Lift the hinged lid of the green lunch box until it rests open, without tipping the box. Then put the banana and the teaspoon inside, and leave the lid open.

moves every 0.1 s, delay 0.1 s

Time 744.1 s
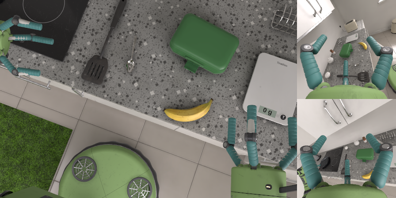C581 R550628261509510599600502490102e578671167 L447660300599507485484503401102e366709270

hold
R500503500e500503500 L500503500
R500509500e500509500 L500509500e500509500
R500518500e500518499 L500518500e500518500
R500527500e499524494 L500527500e500526499
R500535500e497525486 L500534500e499532497
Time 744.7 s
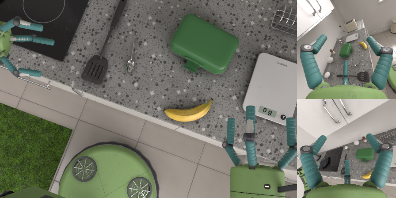C581 R550630260509510599600502490102e578673166 L447663300599507485484503401102e366711270

R500535500e498527489 L500534500e500532498
R500532500e499528494 L500532500e500531499
R500529500e500529499 L500530500e500530500
R500527500e501531506 L500527500e500528501
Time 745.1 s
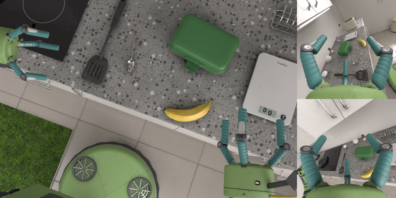C581 R550640261509510599600502490102e577681163 L447673300599507485484503401102e366721269

R501521500e503530514 L500521501e500523503
R500512500e502521513
L500505500
hold
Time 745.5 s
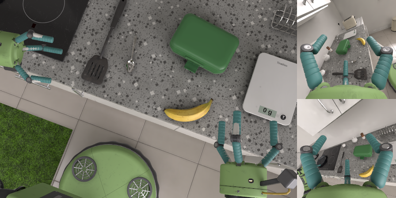C581 R550647261509510599600502491102e577690166 L447680300599507485484503401102e366729270

hold
hold
hold
hold
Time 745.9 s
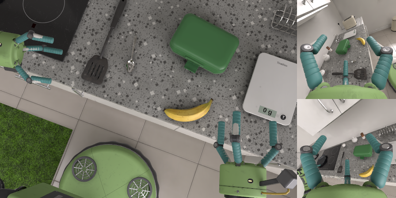C581 R550648260509510599600502490102e578691167 L447680300599507485484503401102e366729270

R500508504498500499500 L508506501501500502495
R499518509497500498497 L517512502503500503485
R499532517494500496500 L532522505506500506500
R499545524492500494496 L544530507508500508487
R499555529489500492500 L553537509509501511500
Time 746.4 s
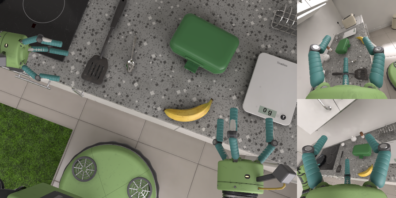C581 R549652263509513599600500490099e578691167 L451683300598511485484505401087e368729271

R498562532488500492497 L559541509510501512487
R498564533487500491500 L561543509511501512500
R497566533487500491500 L562544509511500512487
R497566533487500491500 L562544509511500513500
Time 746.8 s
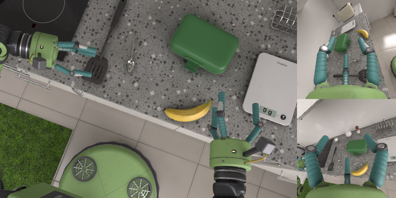C581 R549669272511523597599491491094e578696172 L468695303596523485482513402065e377729276

R497566533487500491495 L563544509511500513488
R497566534487500491500 L563544510512500513500
R497566533487500491500 L563545510512500513487
R497566533487500491500 L562544510512500513500
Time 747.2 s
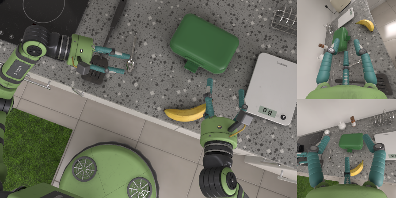C581 R548690282514535592598480493089e578704182 L487708306592538488479521405042e389729280

R497566533487500491496 L562544510512500513487e552495505
R497566533487500491500 L562544510512500513500
R497565533487500491500 L562544510511500512488
R498562531488500492500e485521530 L560542509511500512500
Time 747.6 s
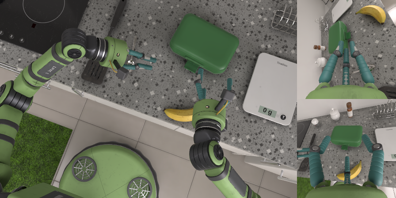C581 R547710293518546587595470497085e574713192 L507722309586551493475530408019e405727282

R498557529489500492497e486518527 L555539508510500511500
R498546523491500493500 L546532507509500509500
R498535517493500495500 L534524505507499507500
R499521510 L521515504
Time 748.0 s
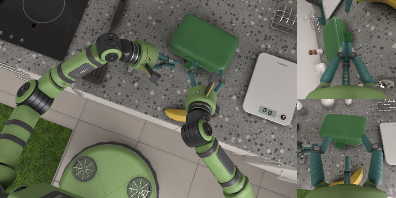C581 R547729302522555580592461501082e570719201 L524734312579561499470536412006e421723282

R499511505
hold
hold
L500500500
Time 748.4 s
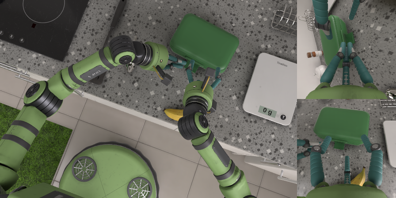C581 R546734305524557578591459502082e568721203 L530738313577564501470538413006e426722281

hold
R500500501 L501501500
R502505507 L506507500
R504511514500500500496 L511515500
R506517522 L517523500
R508521526500500500493 L520527500
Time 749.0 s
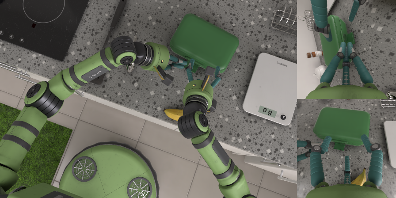C581 R547735307524557578591459502079e568721204 L531740313577564502470538413006e428722280

R507520525 L517526500
R506516520 L512522500
R503510512 L506514500
R502505506
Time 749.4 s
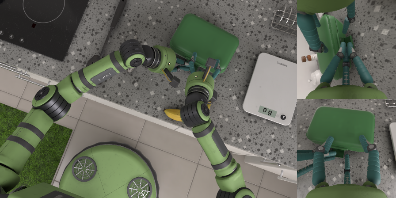C581 R549741314523558578591459502073e565724208 L536748313577564501470538413006e433723278

hold
R501500501500500500475
L501502500500500501500
hold
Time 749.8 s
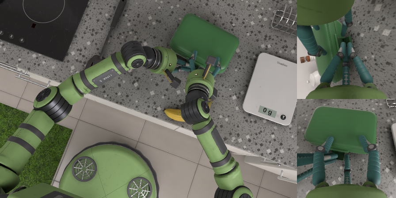C581 R549742316524557578591459502072e564724209 L537749313577564502470539413006e433723277

hold
R499502500
hold
R499502501498500501492
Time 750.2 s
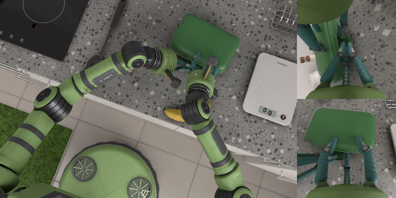C581 R549742316524556579591459502055e564724209 L537749313577564502470538413006e434723277

R499500501497500501500 L501503500
R500497502495500502500
R500494502493500504500 L501504500
R501491503491500505500 L501505500
R500489503490500505500 L500506501
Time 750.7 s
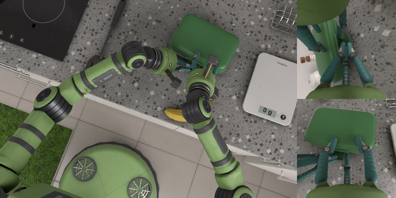C581 R550741316523559577592460503055e565724209 L537749313577564502470539413006e434723277

R500487503489500506500
R500486503489500506500
R501485503489500507500 L500507501
R501492503490500505500 L501501501
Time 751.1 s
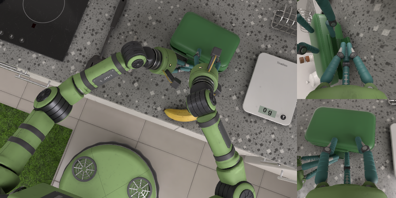C581 R550737317520567572594465506053e564720213 L537749313577564502470538413006e434723277

R501493503492500505500
R501496502494500503500
hold
hold
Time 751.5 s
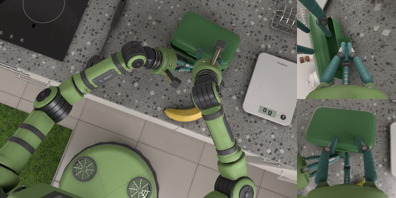C581 R550735318517573567595469509053e563716217 L537749313577564502470538413006e434723277

R500501500498500501500
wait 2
R501496504498500499510
R503490508498500498507
R505482513499499497500
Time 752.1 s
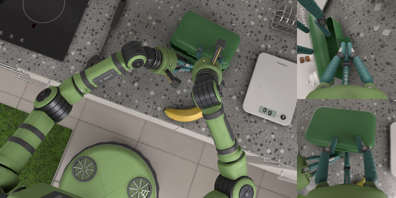C581 R551734318517573566595470509053e563716218 L537749313577564502470538413006e434723277

R507477516500499496500
R509472518502500496500
R511468519504500496500
R512467521506500497500
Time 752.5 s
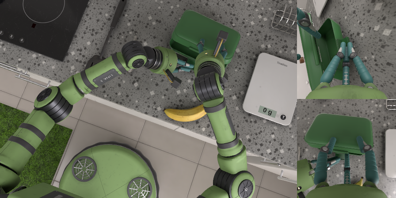C581 R552728322519573566594466510060e561712222 L537750313577564502470538413006e434723277

R513467523507500498500
R515469525508500498500
R516472527508500498500
R517476528508500497500
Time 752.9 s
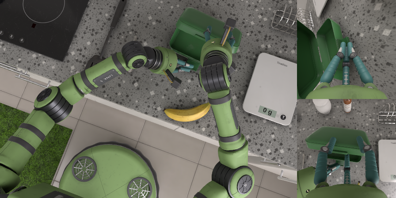C581 R556718329521568570593463507060e559707226 L537750313576564502470538413006e434723277

R516480529508500497500
R516483529507500498500
R516488528507500498500
R516491527506500498500
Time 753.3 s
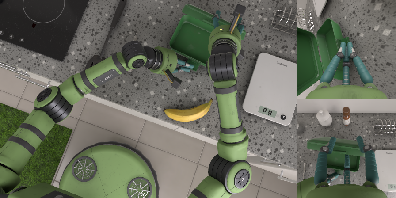C581 R561711338523561576592461505060e556704231 L537750313576564502470538413006e434723277

R515494525506501498500
R514496524506501498500
R512498521505500498500
R508500515504500499500
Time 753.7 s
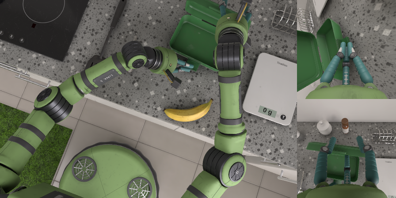C581 R566709346524556579591459502060e552701235 L537750313576564502470538413006e434723277

R505500508
hold
hold
hold
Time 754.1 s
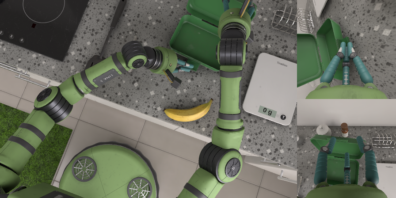C581 R568709350524553581591458500060e550700237 L537750313576564502470538413006e434723277

hold
R497499491 L496492500
R494498481 L490483500
R488498465498501498500 L479471501500499500500
R483501451494503497504 L469464502500497500510
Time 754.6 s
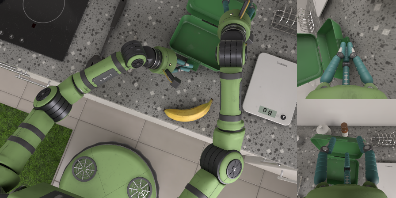C581 R567709348525553581591458500060e552701235 L536748313576565502470538413006e433723278

R478509441489506494500 L454466506500494500500
R474518436485508493506 L441472510500490500519e448509511
R472524435481510491500 L432480513500487500500
R472528435479511490500 L428484515500486500509
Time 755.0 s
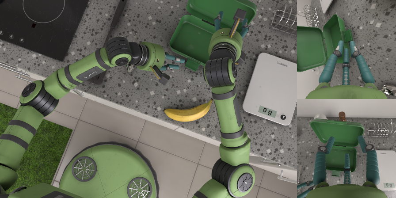C581 R562710332531558575589454500067e560705227 L524738315576565506474539411026e421723282

R472528435478512489500e504496496 L427485516500485500500
R472529434478512489505e504488498 L426486516500485500509
R472528434478512489500e503479501 L426486515499485500500
R472528433478512490500e501473504 L426486515499485500509
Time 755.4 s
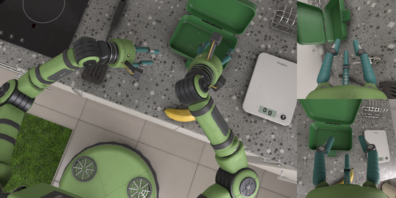C581 R553719312545568557583444501072e562705224 L502733319574564518489539409044e402726283

R473528434478512490503e497471508 L426486515499485500500
R473527434477512490505e493460512 L426487515500485500509e461496492
R473526436478511490500e488451515 L426486515500485500500e444492485
R476524440479511490500e483447517 L426487515500485500509e444489483
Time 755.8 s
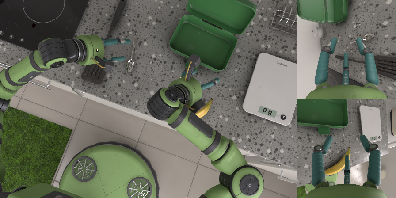C581 R544727292558573536577436505077e562697225 L479728324571564530504538408062e384726280

R481519449483510491500e481456516 L425486516500485500500e442484481
R487514460487508493500e483467513 L426486515500485500508
R493508475491506496500 L430486515500486500500
R497504487 L435487513500487501503
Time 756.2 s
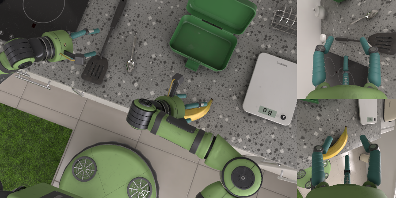C581 R537734276568571516571430510077e557683230 L456724328565564541519538410079e367722274

L447489511500489501500
L460492508500492500500
R500500500500500500500 L476495505500495500500
L488498503
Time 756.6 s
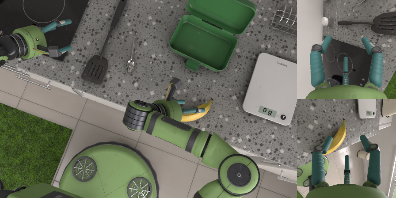C581 R536735272570571511570429511077e555680231 L438720332559564549530538413082e355717268

hold
hold
hold
R504509500e499498500
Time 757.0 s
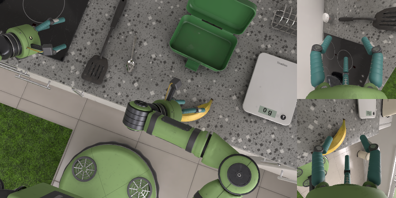C581 R536735272570571511570429511077e555680231 L435720333558564550532539413082e353716267

R507518501500500500495e500496499
R512529502e498493500 L500500500
R515536503500500500495e498495501
R516536502e499500501
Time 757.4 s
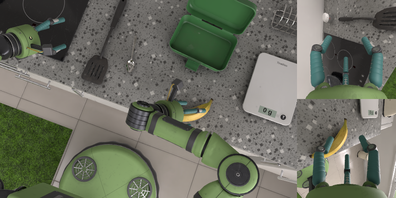C581 R538741273570571511570429511069e555679231 L435720333558564550532539413082e353716267

R514533502500500500496
R510526501
R507520501
R502513500
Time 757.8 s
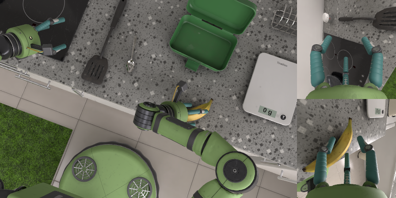C581 R542751273570571511570429511063e555680232 L435720333558564550532539413082e353716267

R499508500500500500481
R497504499
R496502499
hold
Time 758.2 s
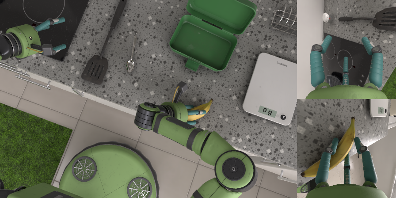C581 R543753273570570511570429511047e555682232 L435720333558564550532539413082e353716267

hold
hold
R499501500500500500493
hold
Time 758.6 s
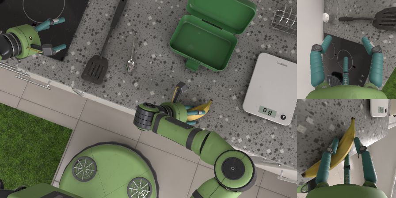C581 R542753273570570511570429510046e555682232 L435720333558564550532539413082e353716267

hold
hold
hold
hold
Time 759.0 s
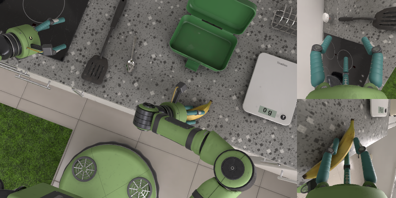C581 R542753273570570511569429510043e554682233 L435720333558564550532539413082e353716267

R500500500
R500495500
R500487500
R500476500
R500467500e499474494
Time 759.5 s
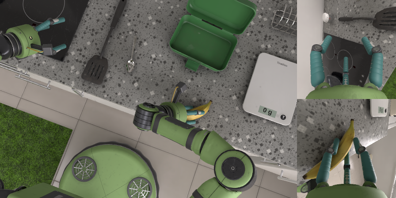C581 R542752273570570511570429511042e555682232 L435720333558564550532539413082e353716267

R500461500e498466492
R499460500e498466491
R499466500e500475491
R500473499e499482493
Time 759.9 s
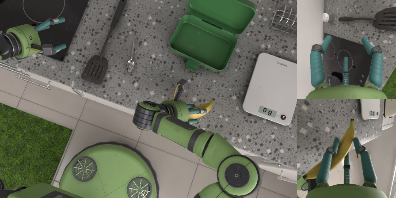C581 R542741273570571511570429511042e554673230 L435720333558564550532539413082e353716267

R500484500 L500500500
R500491500500500500500
hold
hold
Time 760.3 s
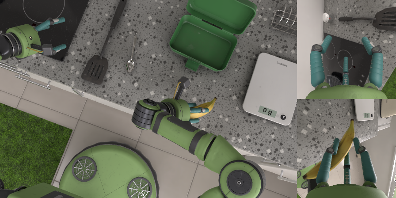C581 R542735273570571511570429511042e554669228 L435720333558564550532539413082e353716267

hold
hold
R501499506500495499500
R503499512499489498500
R504499520499482496500
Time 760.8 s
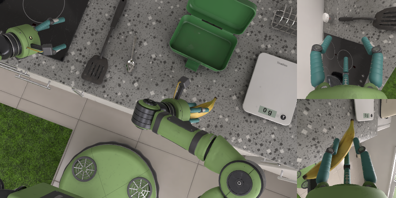C581 R542735273570570511570429511042e554669228 L435720333558564550532539413082e353716267

R505499524498478495500
R506499527498475495500
R506499528498474495500
R505499528498474495500
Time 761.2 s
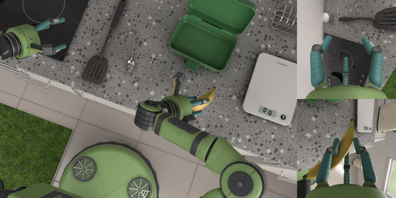C581 R543734280570568524562426526042e555668227 L435720333558564550532539413082e353716267

R505499528498474494500
R505499528499474494500
R505498528499474494500
R505499528499474494500
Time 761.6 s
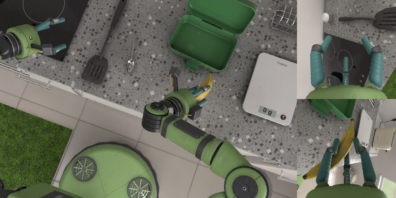C581 R545734289564564542548424544042e557668225 L435720333558564550532539413082e353716267

R504498528498474494500e509499488
R504499528498474495500e509498487
R504499528498474495500e513505485
R504499527498474495500e515511484
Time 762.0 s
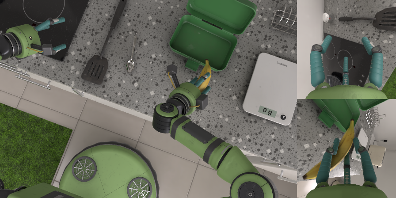C581 R547734298554562557529422556042e560668221 L435720333558564550532539413082e353716267

R505499527498474494500e516514484
R505499527499473494500e515516485
R505499527499474494500e513514486
R504499527499474494500
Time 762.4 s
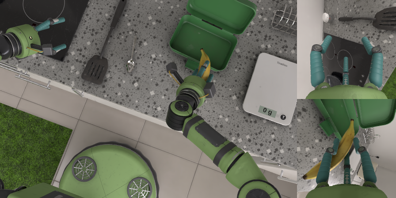C581 R548734307540561569508423563042e565672217 L435720333558564550532539413082e353716267

R504498527498474495500e508510491
R504498527498474495500e506509494
R504499526498474495500e503505497
R504500526498474494500e501506501
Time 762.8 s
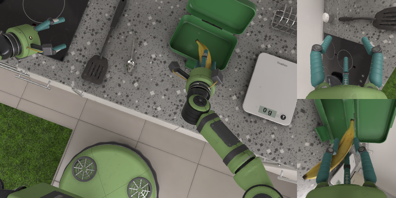C581 R549734315523560576486424564042e567675214 L435720333558564550532539413082e353716267

R504499526499474494500e499505504
R503499525499475494500e497506508
R503498524499476495500e496506509
R504498523499477495507e495510512
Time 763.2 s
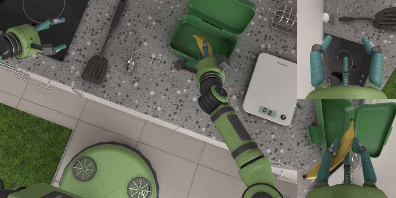C581 R550734323505561579464427559042e567677215 L435720333558564550532539413082e353716267

R504497523499478495500e496519512
R502498518500482496500
R501499511
hold
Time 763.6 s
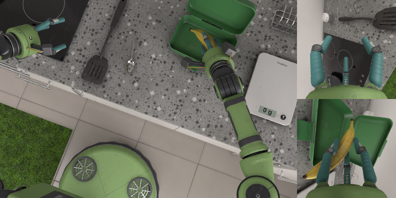C581 R552734330490563577448431550042e566681218 L435720333558564550532539413082e353716267

hold
hold
hold
hold
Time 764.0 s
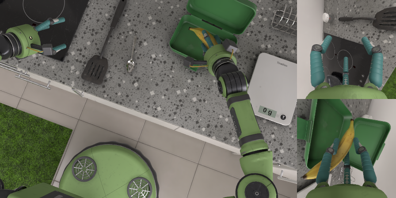C581 R552734331487562577445431547042e566683219 L435720333558564550532539413082e353716267

R501500505500495499500
R501500509499490498500
R502502516499484496500
R501508519499481496500
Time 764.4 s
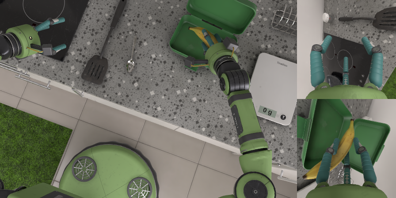C581 R552734333483563576442432544042e565685220 L435720333558564550532539413082e353716267

R501520517499483496500
R499531513500488498500
R499537508
R499537505500497499500
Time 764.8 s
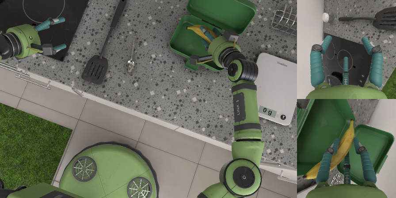C581 R552740338473565571433434534042e560694228 L435720333558564550532539413082e353716267

R499531503500499499500
R499523501
R499514500
R500506500500500500511
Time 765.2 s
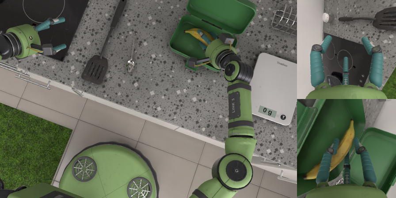C581 R552749339472565571432435533042e557701230 L435720333558564550532539413082e353716267

R501501500
R500498500
hold
hold
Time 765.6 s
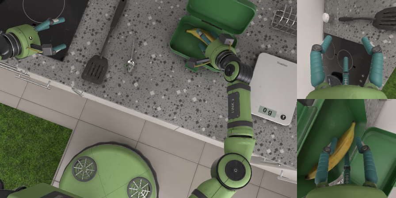C581 R552750339472565571432435533053e557702231 L435720333558564550532539413082e353716267

hold
hold
hold
hold
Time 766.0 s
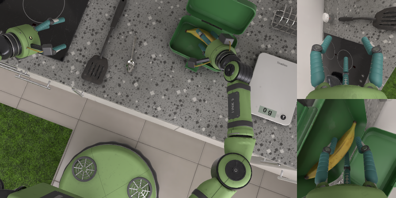C581 R552750339472565571432435533053e557702230 L435720333558564550532539413082e353716267

R502492497
R503482493
R505467488
R503456485500501500497
R493454483500505501500
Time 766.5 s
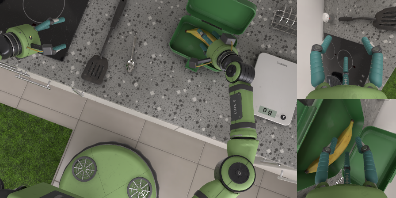C581 R552746338472565571432435533053e559699228 L435720333558564550532539413082e353716267

R479460482499510502497e516455478
R466475484499514503500
R459490487498516504500
R457502489498517504496
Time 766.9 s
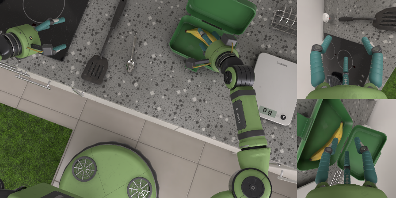C581 R548733333477565573435434538048e564687222 L435720333558564550532539413082e353716267

R457507490498517505500e487465507
R457508490498517505500e489482509
R457508490498517505497e492499510
R452508490498520504500e489507516
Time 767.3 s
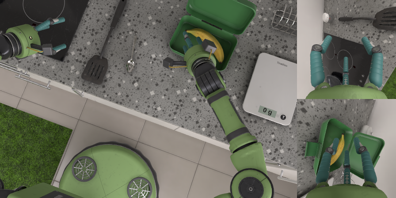C581 R535734329488566574446433551044e562675223 L435720333558564550532539413082e353716267

R446507490499522505497
R441508490500524505500
R439508489500525505497
R438509489499525505500
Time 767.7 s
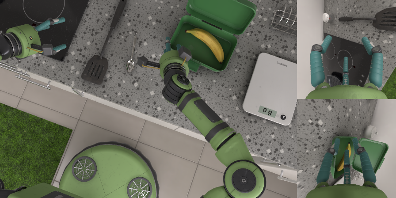C581 R519737326501567574461432562038e557678229 L435720333558564550532539413082e353716267

R439509488499525505497
R440509488498524505500e446503538
R444509488498523505500e445504534
R454508490499519504500
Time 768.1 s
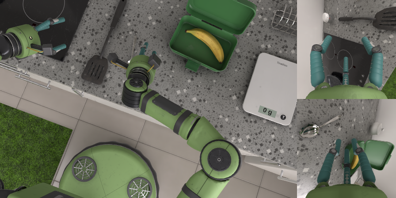C581 R500740322517569571482431571032e544680241 L435720333558564550532539413082e353716267

R465506492499514503500
R479504494
R490502497500504501500
hold
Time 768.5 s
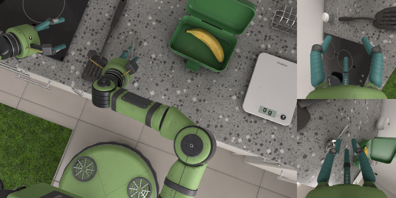C581 R488742319526570566497432573032e531681248 L435720333558564550532539413082e353716267

hold
hold
R500501501500500500495
R502508504
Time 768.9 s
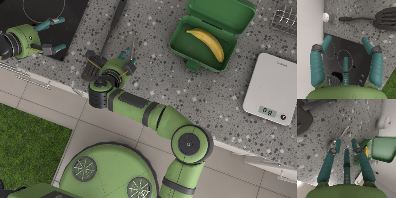C581 R487742319527570566499432573032e530682248 L435720333558564550532539413082e353716267

R503517507500499500492
R504526511
R504531512500498500500
R503529510
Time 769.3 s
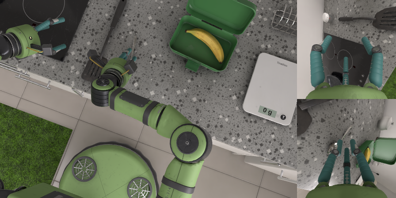C581 R488747321526570566498432573024e529684249 L435720333558564550532539413082e353716267

R502524506
R501517503
R501512501
hold
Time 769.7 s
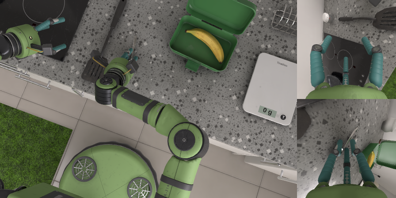C581 R488754323526570566497432573024e528689249 L435720333558564550532539413082e353716267

hold
hold
R503505501499500500476
hold
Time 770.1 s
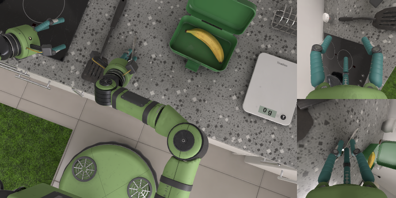C581 R487754323525570567497431573023e528690249 L434720332558564550532539413082e353716267

R504505501
hold
hold
hold
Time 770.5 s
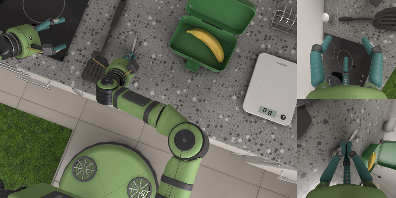C581 R488755323525570567498432573006e529690249 L435720333558564550532539413082e353716267

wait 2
R500500500
R500494500
R500485500
R500471500
R500462500
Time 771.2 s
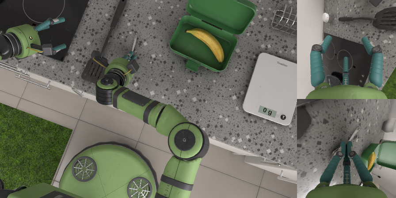C581 R488754323525570566497432573006e529689249 L435720333558564550532539413082e353716267

R500462500
R500469500
R500480500
hold
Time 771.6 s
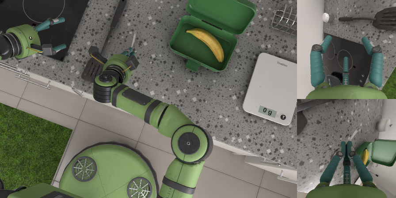C581 R488743323525571566498432573006e530683248 L435720333558564550532539413082e353716267

hold
hold
hold
hold
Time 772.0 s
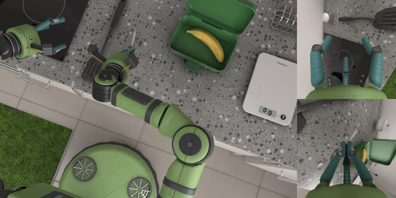C581 R488741323525571566497432573006e530682248 L435720333558564550532539413082e353716267

R508499501499497500500
R518499502499493499500
R533498503498487499500
R544497504498481499500
R553496505497478500500
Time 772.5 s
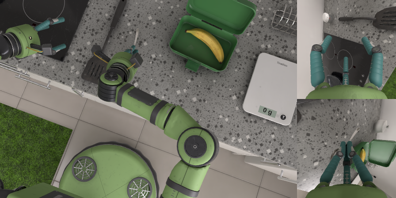C581 R492740324522571567493433574006e535681246 L435720333558564550532539413082e353716267

R556496504497476500500
R557496504497476499500
R557495504497475499500
R558495505497475499500
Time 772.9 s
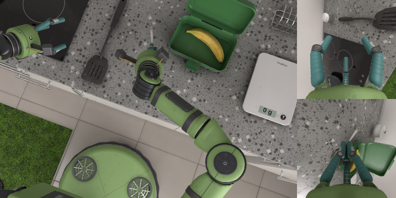C581 R509739325506573568475436572006e551681236 L435720333558564550532539413082e353716267

R558495505497475499500
R559495505497475499500
R559495505498475499500
R558496505498475499500
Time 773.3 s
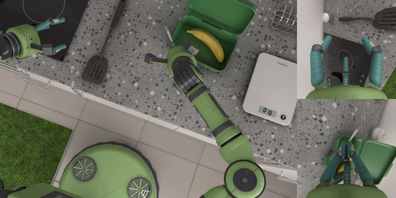C581 R527738327489576564456439566006e560682227 L435720333558564550532539413082e353716267

R555500504498476499500
R543512503498480499500
R529525501499486499500
R514535501
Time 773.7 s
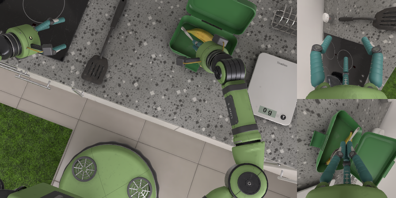C581 R544738328474578557441441555006e561689226 L435720333558564550532539413082e353716267

R506536500
R502531500
R501524500
R500515500
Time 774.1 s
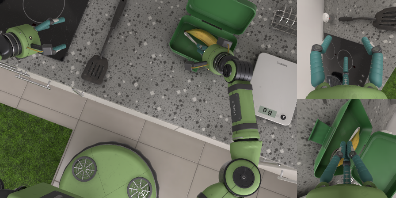C581 R548748328471578555437441550006e560696228 L435720333558564550532539413082e353716267

hold
hold
hold
hold
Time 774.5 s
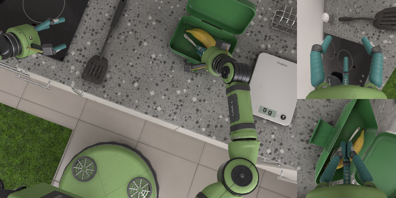C581 R548752329471578555437441551006e560698228 L435720333558564550532539413082e353716267

hold
hold
R500498500500499500514
R500495500
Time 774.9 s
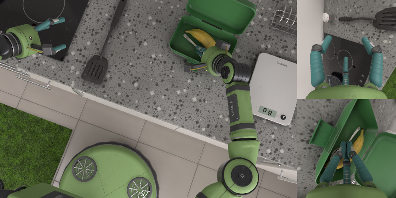C581 R548752328471578555437441551006e560698228 L435720333558564550532539413082e353716267

R501488499
R502479497
R503466494
R504454489500500500514e510473488
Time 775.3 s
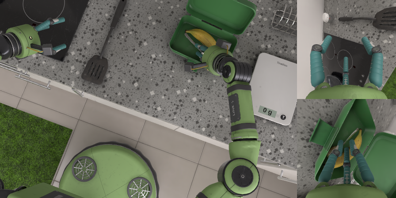C581 R548749328471578555436441550020e560697228 L435720333558564550532539413082e353716267

R504447479502500501500
R503446467504500502526
R501452454506500504500
R499458445508500505530
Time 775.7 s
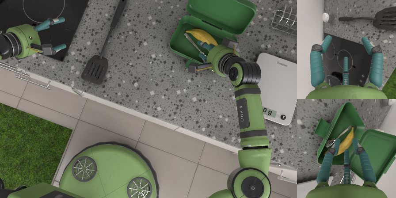C581 R549734323471577556437440549045e565688221 L435720333558564550532539413082e353717267

R498465442508500505500
R497469445508500505516
R497475455507500504500
R497481466505499503500
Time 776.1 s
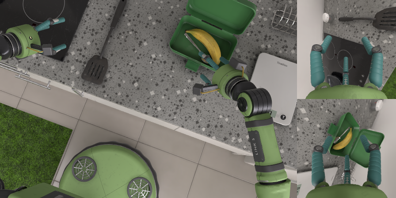C581 R549722306468571563440433544083e575686201 L435720333558564550532539413082e353717267

R498489480503499502500
R499495490
hold
hold
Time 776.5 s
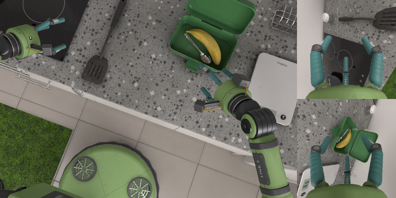C581 R549717298466567566441430541083e577686191 L435720333558564550532539413082e353717267

hold
hold
hold
hold
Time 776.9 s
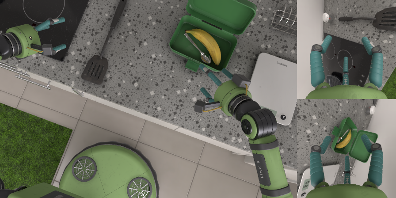C581 R548717298465567566441430540083e577686191 L435720333558564550532539413082e353717267

hold
hold
hold
hold
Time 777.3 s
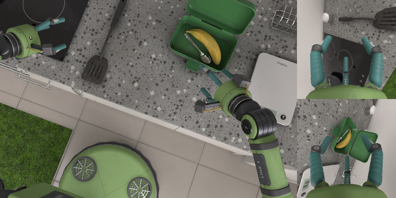C581 R549717298465567566441430540083e577686191 L435720333558564550532539413082e353717267

hold
hold
R500500500
done
